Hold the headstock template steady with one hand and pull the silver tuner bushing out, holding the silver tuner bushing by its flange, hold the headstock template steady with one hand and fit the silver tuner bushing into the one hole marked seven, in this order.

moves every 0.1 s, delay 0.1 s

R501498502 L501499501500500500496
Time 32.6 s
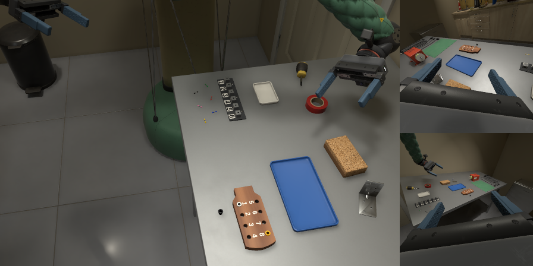C551 R425629434584518448457462418110e303663552 L585666413439530427440543568110e522572477

R505501499501501501500 L498499499
R512505496503502501495 L494499495502502499489
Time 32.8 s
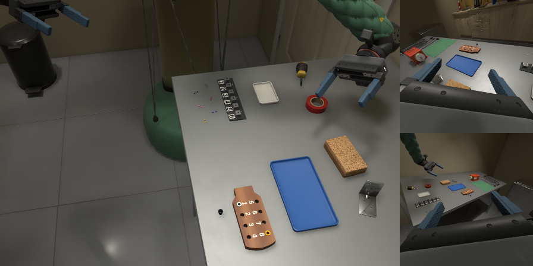C551 R425629434583518448457462418110e303663552 L585666413439531427440543568108e522572477

R522510492506503502500 L488499489503503497500
R529515488509504502496 L484499485505504496489e488500503
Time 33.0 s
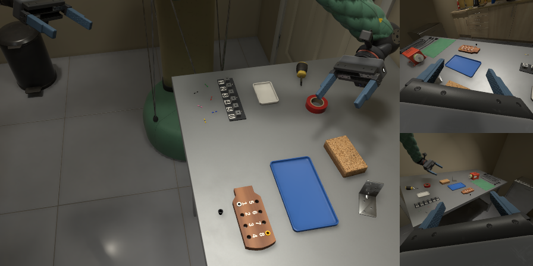C551 R428631432582520447456464418105e303662550 L583666411438532429442542570099e521572477

R538521483511506503500 L477500480506505495500e495490505
R546525480513508504496e538534445 L474500476507506495488e502482507
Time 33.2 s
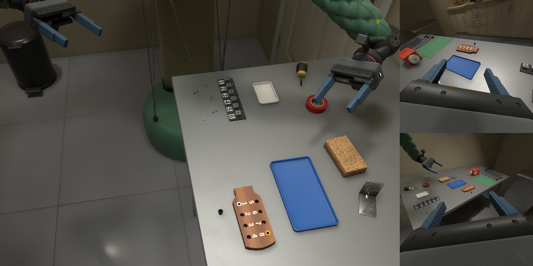C551 R435635429580525446454470417101e306663544 L579666407437537432445541573088e518572478

R553528477515510504500 L470500473508507494500e505480507
R553529476515511504495 L470500472509508493489e503486506
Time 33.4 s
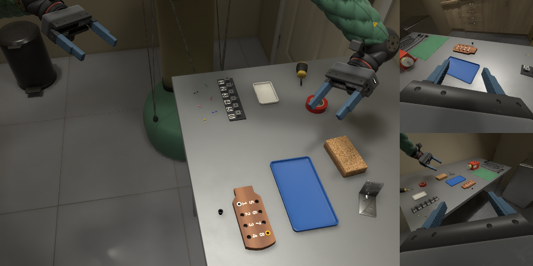C551 R445641425576533444450476417097e313669533 L573667402435543437450539578076e519568480

R552529476515511504500 L469500473509508493500e499494503
R551529477514511504496 L468501474508508494489e497501500
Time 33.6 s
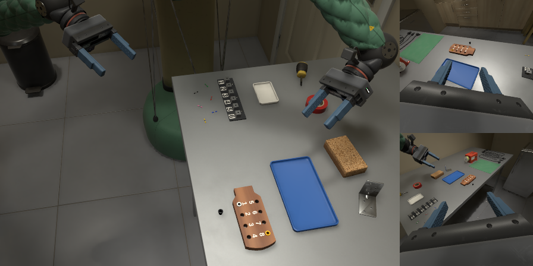C551 R456647419571541442444484419092e323677521 L567667395434550444457536583065e519563482

R551529476514512504500 L468502474508508494500e502502498
R550529477513513504495 L470503474508507494489e500509496
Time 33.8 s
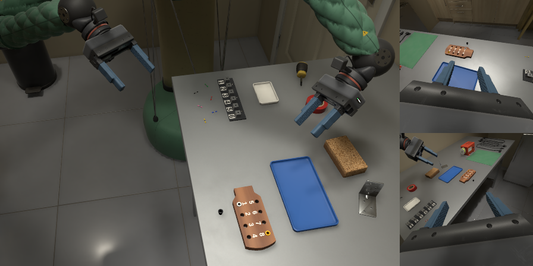C551 R469655413563551442436492424088e341684506 L558668388433558453465531588054e518562482

R550529477512513504500 L470503474508507494500e495518493
R549529476511513504496 L469505475508508494489e497522491
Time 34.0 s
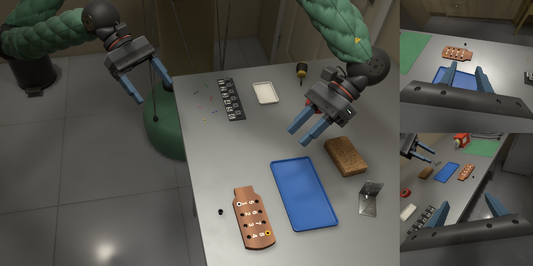C551 R477660409558556441431496428083e348686501 L553669383433562458469528591043e518562482

R549529475511514504500 L469506475508508494500e499525489
R549529475511515504496 L470508475508507494492e498532487
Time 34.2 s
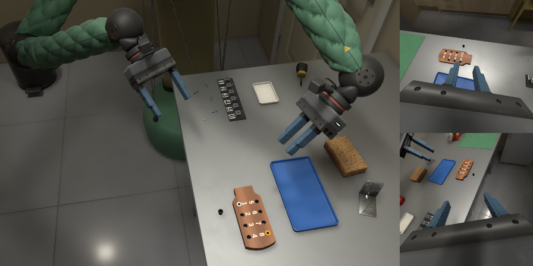C551 R490668402549564441423500437079e367691490 L545671376434568468478522595032e516566481

R548529475510515504500 L469510476508507494500e498537486
R547529474508516504500 L469513478508508494500
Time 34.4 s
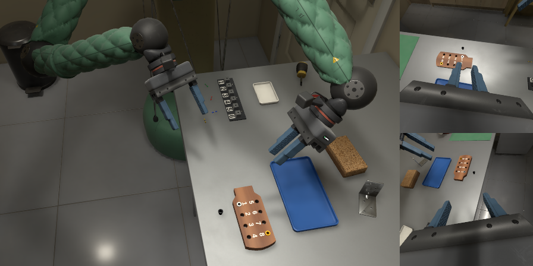C551 R498673398542569441418502443075e374691487 L540673372435572474482518597024e515569480

R546530473507516504500 L471516480508508494500
R547530471506517504500 L471520481508508495500
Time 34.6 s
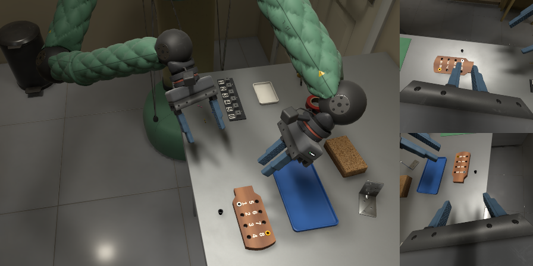C551 R508679392533573441412502453075e387692481 L534676367437576483489513599024e514575478

R540527472504516503500e555492482 L476523486507507496500
R533523475502514502500e537479480 L482522492506505496500
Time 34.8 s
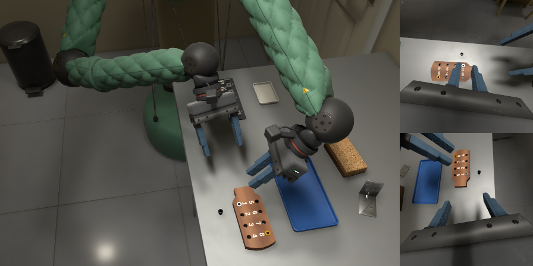C551 R519687385522577440406501467075e406691475 L527682362440579493496506600024e514586474

R523518479500511501500e523474481 L486519497505504497500
R515512483499508501500e514475484 L491515500503504498500
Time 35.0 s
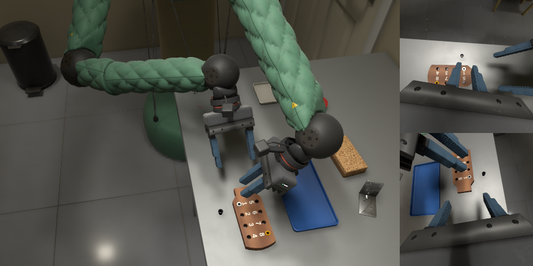C551 R524691381517577439404501473075e409688473 L524686360441581497499502600024e514589474

R507507490499505500500e509484490 L496509502502502499500
R503502496499502500500e505493496
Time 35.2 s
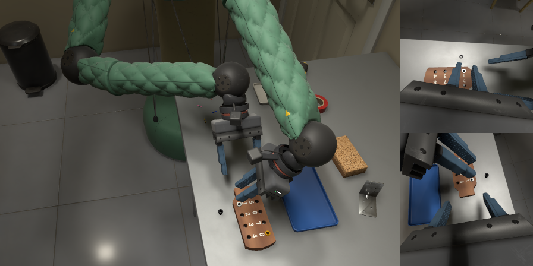C551 R527693377514577438402500479075e411683470 L523689360442582501502500600024e515593473

L501499502
hold
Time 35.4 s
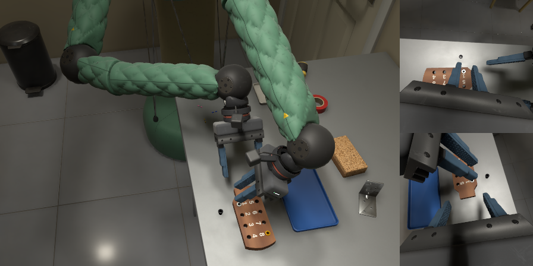C551 R527694377513577437402500479075e411681469 L523690360442582501501500600024e515594472

L501499501
hold
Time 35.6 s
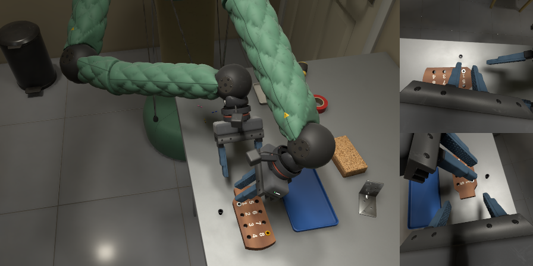C551 R527694377513577437402500479075e411681469 L523690361442582501501500600024e515594472

hold
R501498501
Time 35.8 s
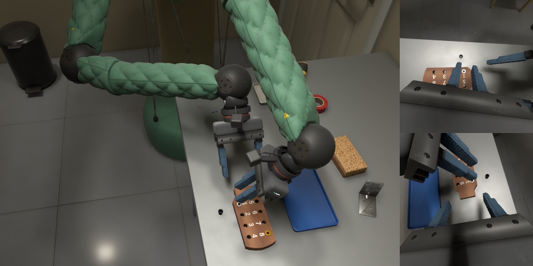C551 R527694377513577437402500479075e411681469 L523690360442582501501500600024e515595472

hold
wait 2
R502509493500500500488e502490495 L500509502499501500497
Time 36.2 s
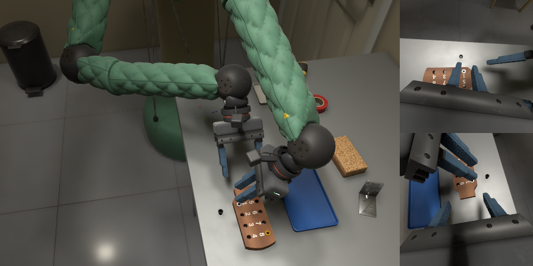C551 R527694377513577437402500479075e411681469 L523690360442582501501500600024e515594472

R503519485500500500484e504488493 L500520502
R502522484e507496497 L501524501
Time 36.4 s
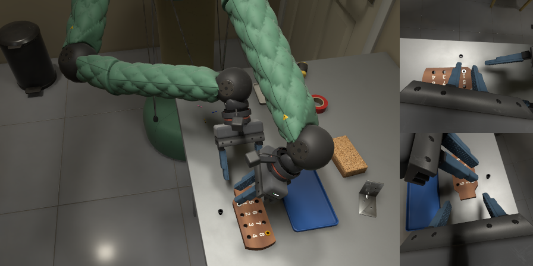C551 R527696375513577437402500479063e411679468 L522693361443582501502500600024e515595472

R502520490 L501519501
R502511496 L500508502
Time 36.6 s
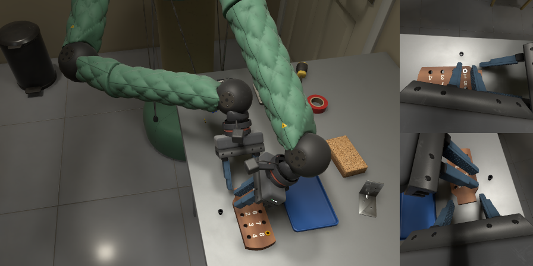C551 R528701371513577437402500479059e412678467 L523698360442582501502500600021e516599471

L500500502
hold
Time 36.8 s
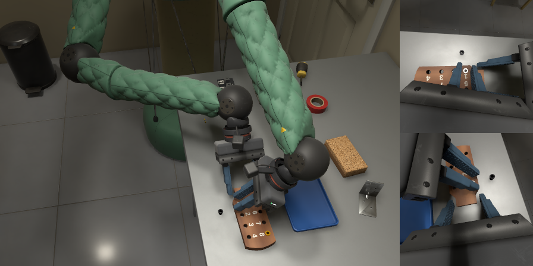C551 R528704370513577437402500479059e412679468 L523700360442582501502500600021e516600471

R500497502500500500460 L500498502500500499500
R500499501500500500460
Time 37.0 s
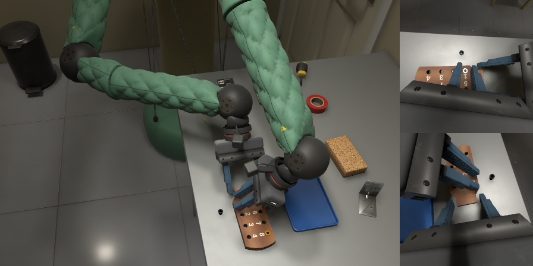C551 R528703371513577437402500479059e412679468 L523699361443582501502500600021e516600471

R501499500500500500460 L500499501500500500500
hold
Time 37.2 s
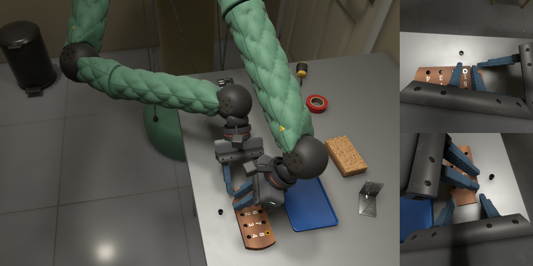C551 R528704371513577437402500479059e412679468 L522700361443582501502500600021e516600471

hold
R501498502500500500460
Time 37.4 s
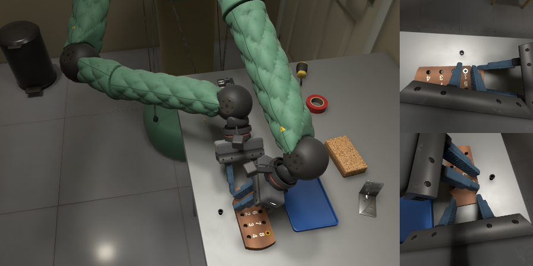C551 R528704370513577437402500479045e412679468 L523700360443582501502500600021e516600471

R500498502500500500490
R500499501500499500490
R501499501501500500490
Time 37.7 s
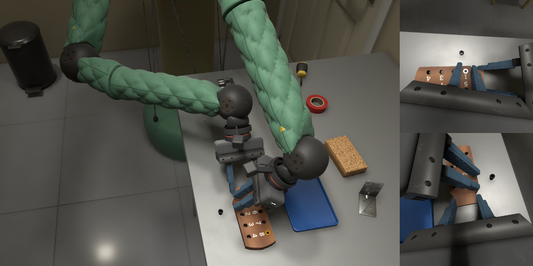C551 R528704371513577437402500479045e412679468 L522700360443582501502500600021e516600471

R501499501501500500500 L501498501
hold
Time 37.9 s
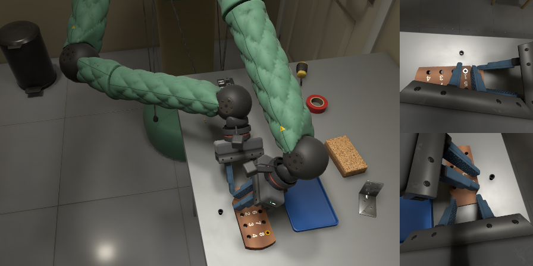C551 R528704371514577438402500479045e412679468 L522700360443582501502500600021e516600471

hold
hold
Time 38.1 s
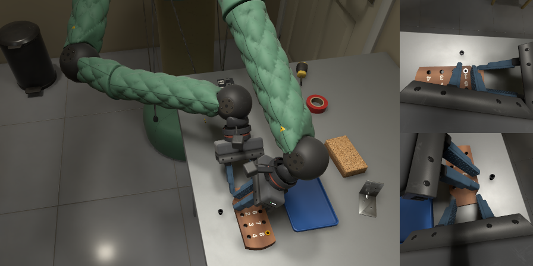C551 R528704371514577438402500479045e412679468 L523700360443582501502500600021e516601471

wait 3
L501498502
L501497503
L501496503
hold
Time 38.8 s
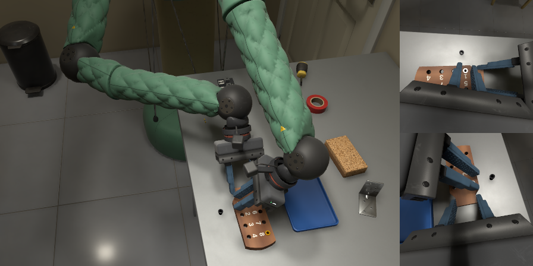C551 R528704371514577438402500479045e412679468 L523699361443582501502500600021e516600471

hold
hold
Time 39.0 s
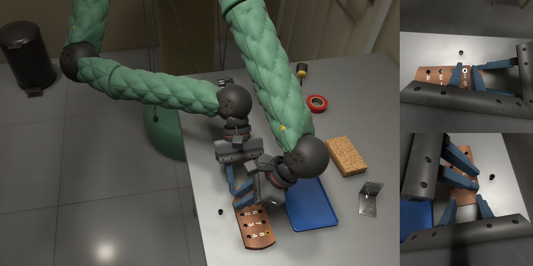C551 R528704371514577438402500479045e412679468 L523699361443582501502500600021e516600471

L501499501
L500501501
L500503501e510524494
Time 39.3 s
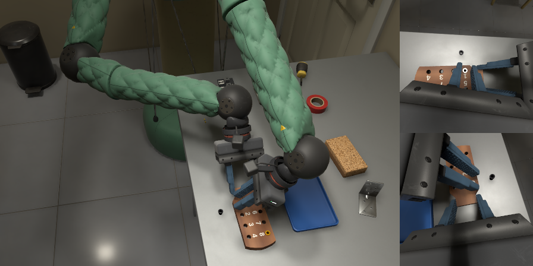C551 R528704371514577438402500479045e412679468 L523699361443582501502500600021e516600471

L500503501e509524495
L499503501
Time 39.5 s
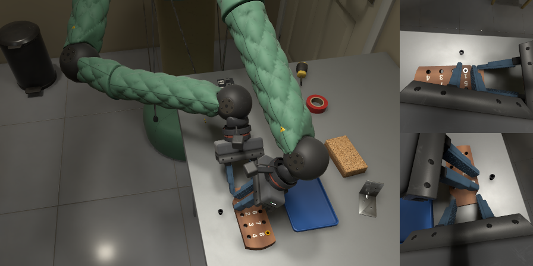C551 R528704371514577438402500479045e412679468 L523700360443582501502500600021e515601471

hold
L501501502
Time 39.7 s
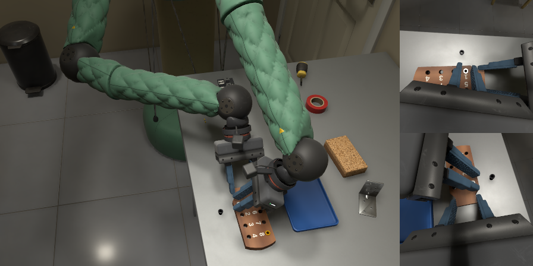C551 R528704371514577438402500479045e412679468 L522701360443582501502500600021e515602471

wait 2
L501501502500499501479
hold
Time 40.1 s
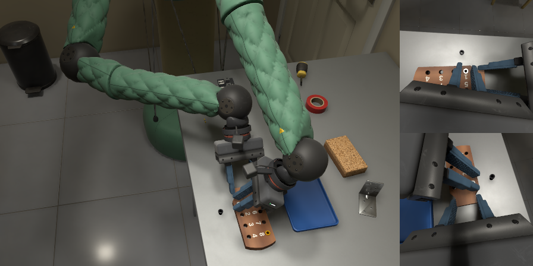C551 R528704371514577438402500479045e412679468 L522701360443582501502500600021e515603471

L501501502500500500500
hold
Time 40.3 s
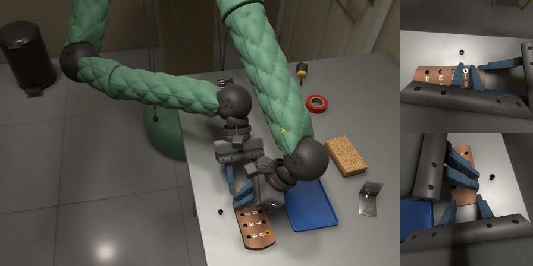C551 R528704370514577438402500479045e412679468 L523701361442582501501500600011e515602471

hold
hold
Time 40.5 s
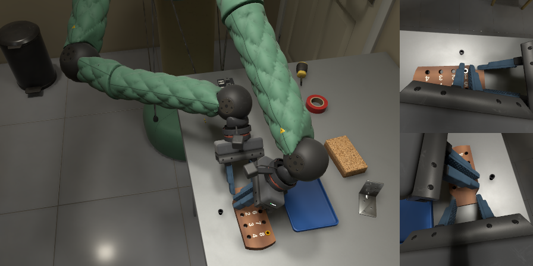C551 R528704371514577438402500479045e412679468 L523701360442582501502500600011e515603471

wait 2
L501499501
L501497501
L501495501
L501492502
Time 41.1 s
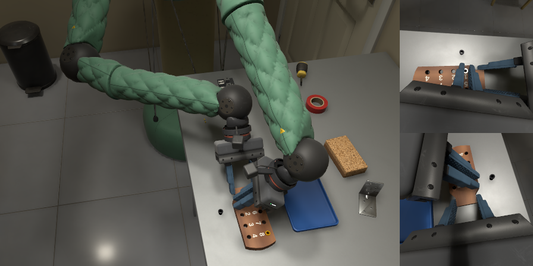C551 R528704370514577438402500479045e412679467 L523701360443582501502500600011e515603471

L500489502
L500489502
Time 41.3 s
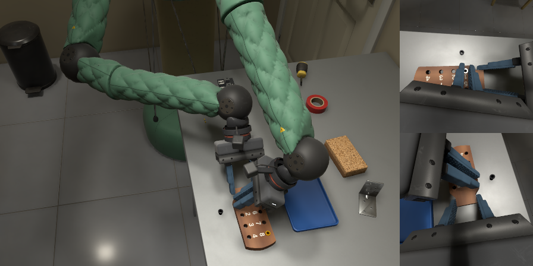C551 R528704370514577438402500479045e412679467 L523700360443582501502500600011e515602471

L500492502
hold
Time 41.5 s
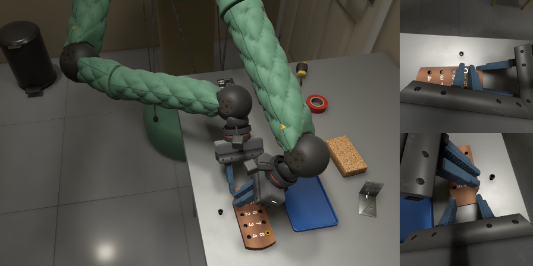C551 R528704371514577438402500479045e412679467 L522698361443582501502500600011e514600471

L501498501
hold
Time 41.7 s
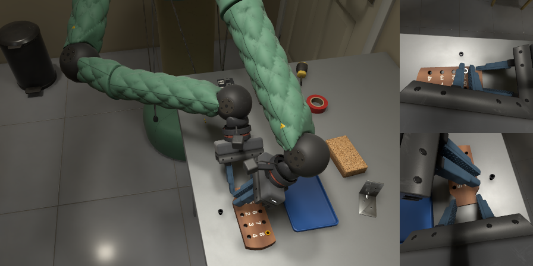C551 R528704371514577438402500479045e412679468 L522697361443582501502500600011e514600472

L502498501
L506497497
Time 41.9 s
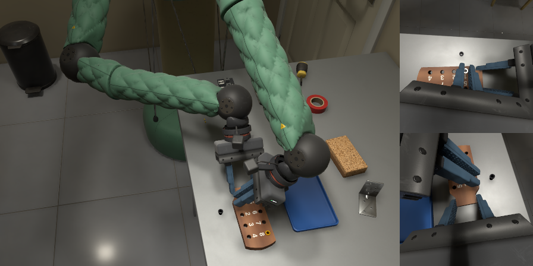C551 R528704371514577438402500479045e412679467 L522697360443582501502500600011e514600471

L512495492
L520494485e535537487
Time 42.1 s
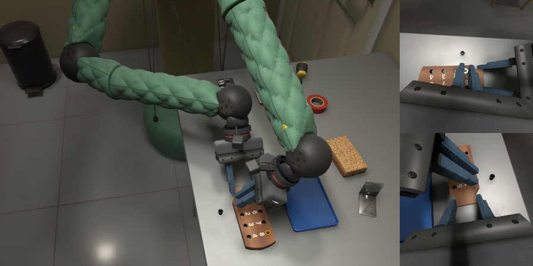C551 R528704371514577438402500479045e412679468 L524697359443582501502500600011e515601471

L524495482e541543487
L523498484e544545488
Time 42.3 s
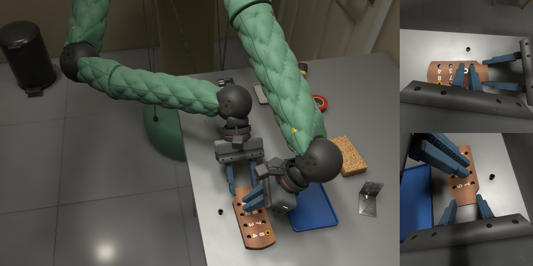C551 R528704371514577438402500479045e412679468 L529696355443582501502500600011e520604470

Re506501500 L520499486e545545491
L513503492
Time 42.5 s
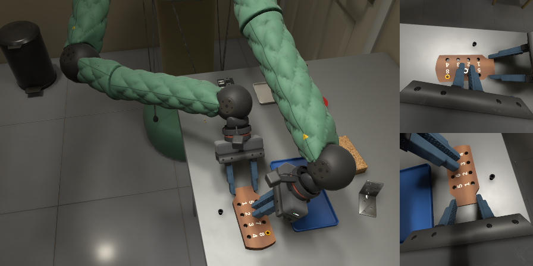C551 R528704371513577438402500479045e412679467 L533696352443582501502500600011e526609468

L508503496
hold
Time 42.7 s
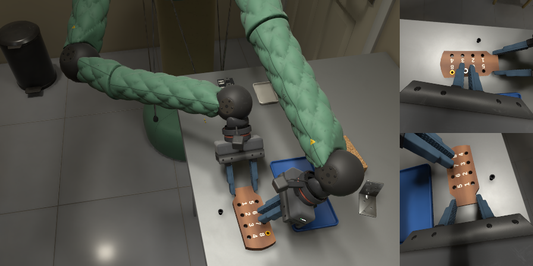C551 R528704370514577438402500479045e412678468 L536697350443582501502500600011e530614467

hold
hold
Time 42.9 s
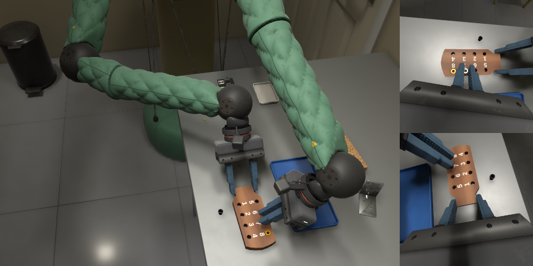C551 R528704370514577438402500479045e412678468 L536698349443582501502500600011e532615467

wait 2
L500499502
L500500502
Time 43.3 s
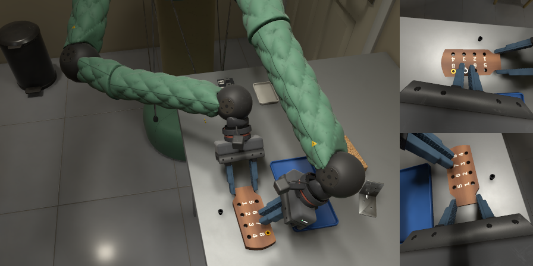C551 R528704370514577438402500479045e412678468 L536698349443582501502500600011e532615467

L500502502
L500502502
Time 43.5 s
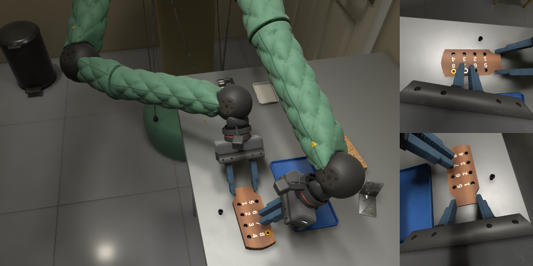C551 R528704371513577438402500479045e412678468 L536698349443582501502500600011e532616467

L500502502
L501502502
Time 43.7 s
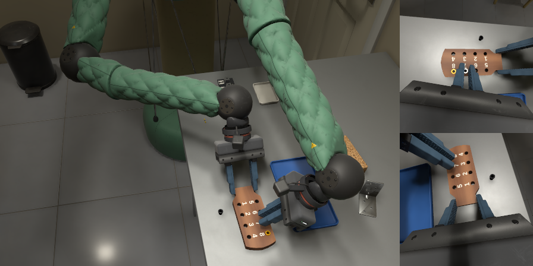C551 R528704370513577438402500479045e412678468 L536699349443582501502500600011e532616467

L501504503
L500504502500500500500
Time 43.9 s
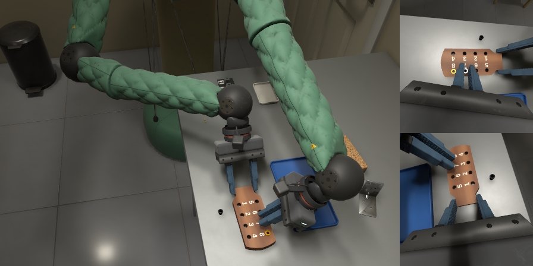C551 R528704370513577438402500479045e412678468 L536699349442582501502500600011e533617467

L500504502
L500503502
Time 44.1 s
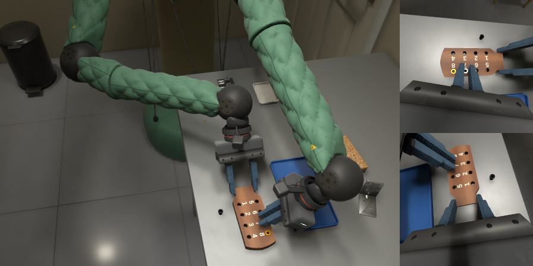C551 R528704370513577438402500479045e412678468 L536701349442582501502500600011e533618467

hold
hold
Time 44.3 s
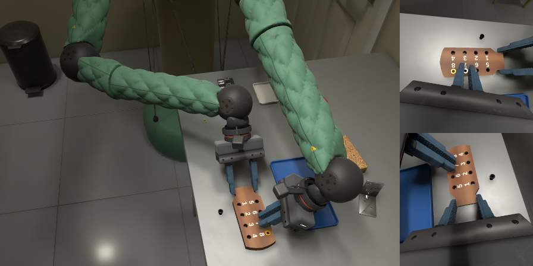C551 R528704370513577438402500479045e412678468 L536701349442582501502500600011e534619467

L500499503
L500497503
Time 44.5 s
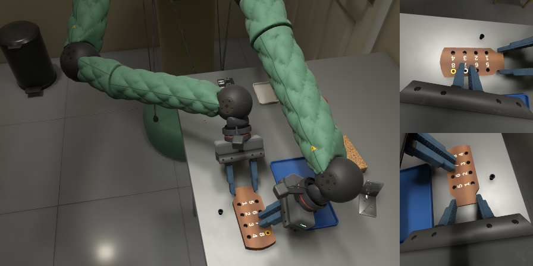C551 R528704370513577438402500479045e412678468 L536701349442582501502500600011e534619467

hold
hold
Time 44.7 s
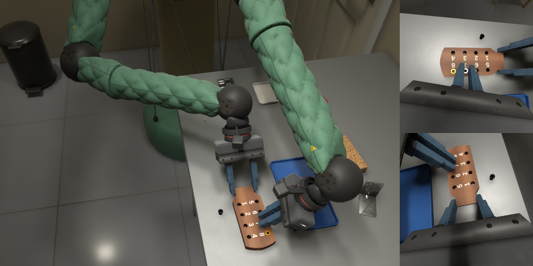C551 R528704370513577438402500479045e412678468 L536701349442582501502500600011e533618467

L500496502
hold
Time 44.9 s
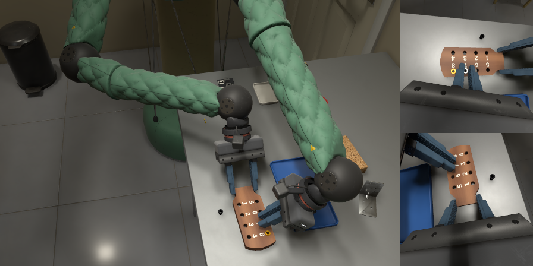C551 R528704370513577438402500479045e412678468 L536701349443582501502500600011e533618467

hold
hold
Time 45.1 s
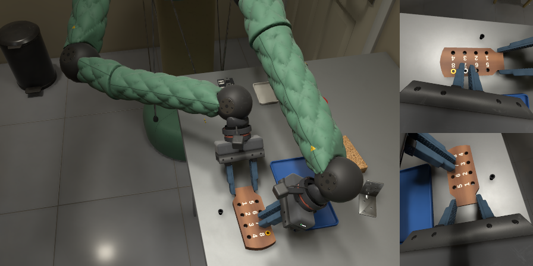C551 R528704370514577438402500479045e412678468 L536701349443582502502500600011e533618467

L500500503
L500502503
L500502503
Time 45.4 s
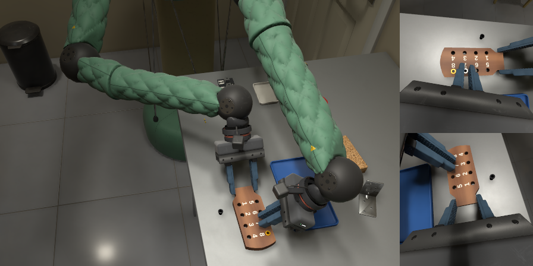C551 R528704370513577438402500479045e412678468 L536701349443582501502500600011e533618467

L500502503500500500510
L500502503500500500507
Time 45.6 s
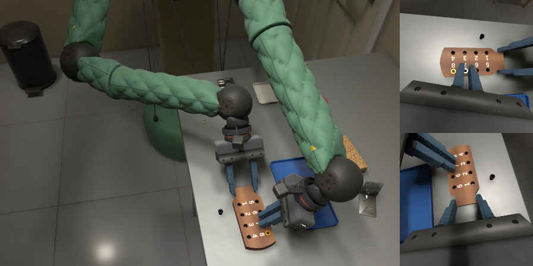C551 R528704370513577438402500479045e412678468 L536701349442582501502500600011e533618467

hold
hold
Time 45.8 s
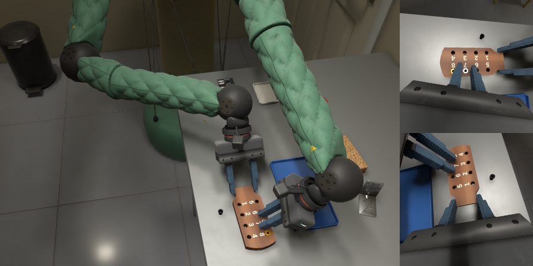C551 R528704370514577438402500479045e412678468 L536701349442582501502500600018e533618467

R500499501500500500514 L500500503
L500494503
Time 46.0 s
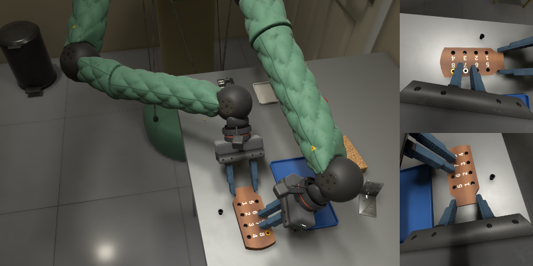C551 R528704370514577438402500479045e412678468 L536701349442582501502500600018e533618467

L501486502500499500504
R501497502 L503475502500494499500
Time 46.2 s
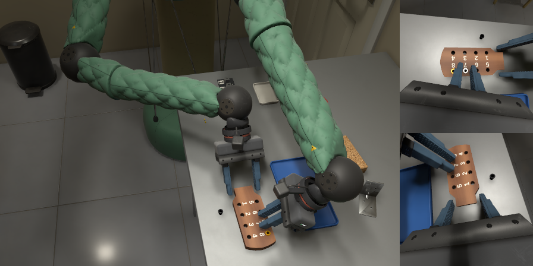C551 R528704370514577438402500479059e412679468 L536700349442582501502500600018e533618467

L507470504500488498507
L510469506500485498500
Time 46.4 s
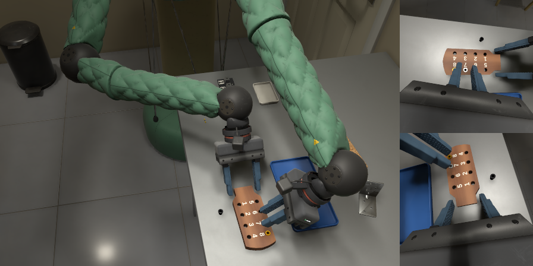C551 R528704370514577438402500479059e412679468 L537695349443582498496500600026e531614467

R499496503 L516473507500485498504
R497487509 L521478509501486498500
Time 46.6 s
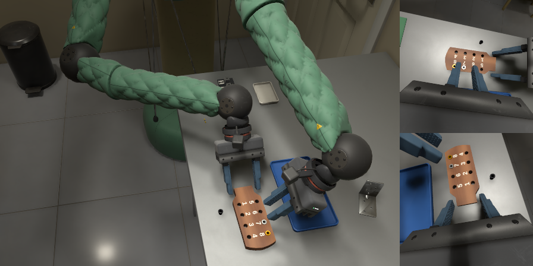C551 R528703371514577438402500479059e412679468 L540689350445583492485500599030e525606469

R495476517 L525482510501486498500
R490466523 L522485510501487499500
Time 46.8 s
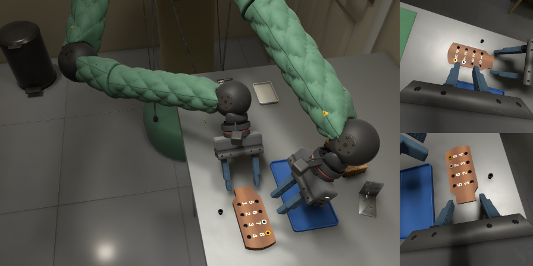C551 R527700373514577438402500479059e411678468 L545685352447584487475499597030e521601470

R486464524 L519488509500489499500
R484468518 L515491508500492498500
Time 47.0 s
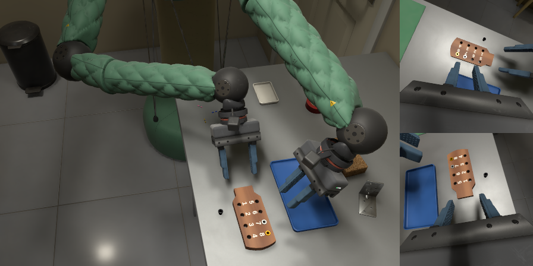C551 R525693378514577438402500479059e408677467 L549682354449584482466499594030e519596471

R486477511 L510494506500495499500
R491488505 L506497503500497500500
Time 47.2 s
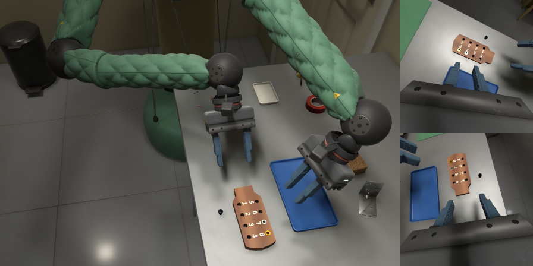C551 R521687381514577438402500479059e403675467 L552680355451585479461500592030e517594472

hold
hold
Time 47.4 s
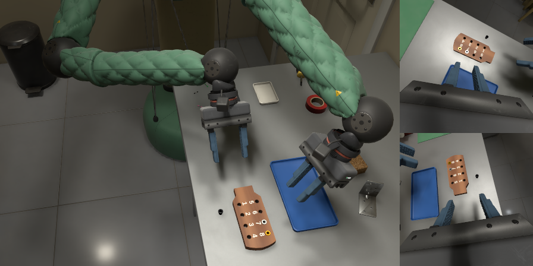C551 R519686382514577438402500479059e401674467 L553680355451585478459500591030e517593472

hold
R501498502
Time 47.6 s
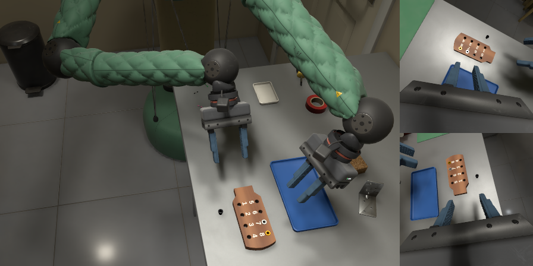C551 R519686381514577438402500479059e401674467 L553681355451585478459500591030e517593472

hold
R501498502
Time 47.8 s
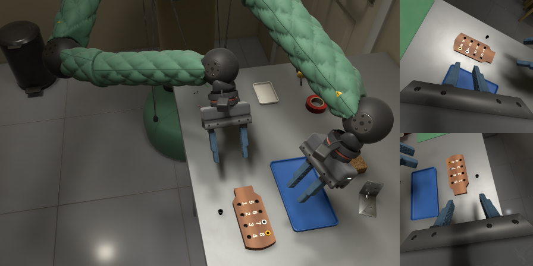C551 R519686382514577438402500479059e401674467 L553680355451585478459500591030e517593472

R501498502 L500498501
L500498501
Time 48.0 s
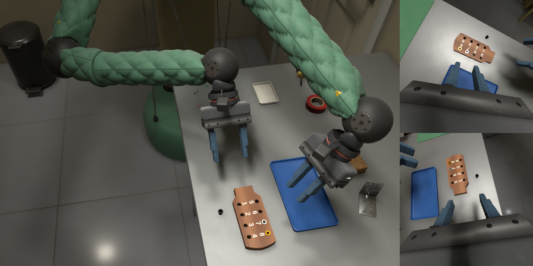C551 R519686382514577438402500479059e401674467 L552680355451585478459500591030e517593472

hold
hold
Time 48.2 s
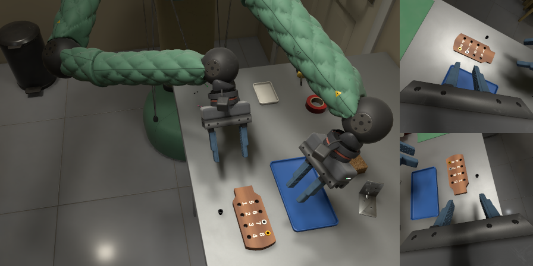C551 R519686382514577438402500479059e401674467 L552680355451585478459500591030e517593472

hold
hold
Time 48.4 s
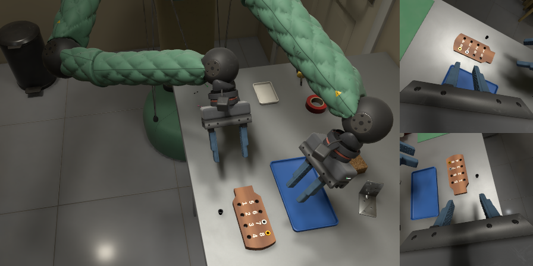C551 R519686382514577438402500479059e401674467 L552680355451585478459500591030e517593472

hold
hold
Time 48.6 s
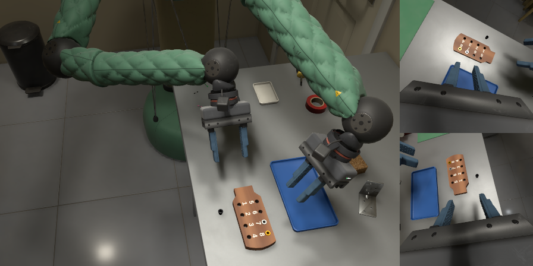C551 R519686382514577438402500479059e401674467 L552680355451585478459500591030e516593472

done
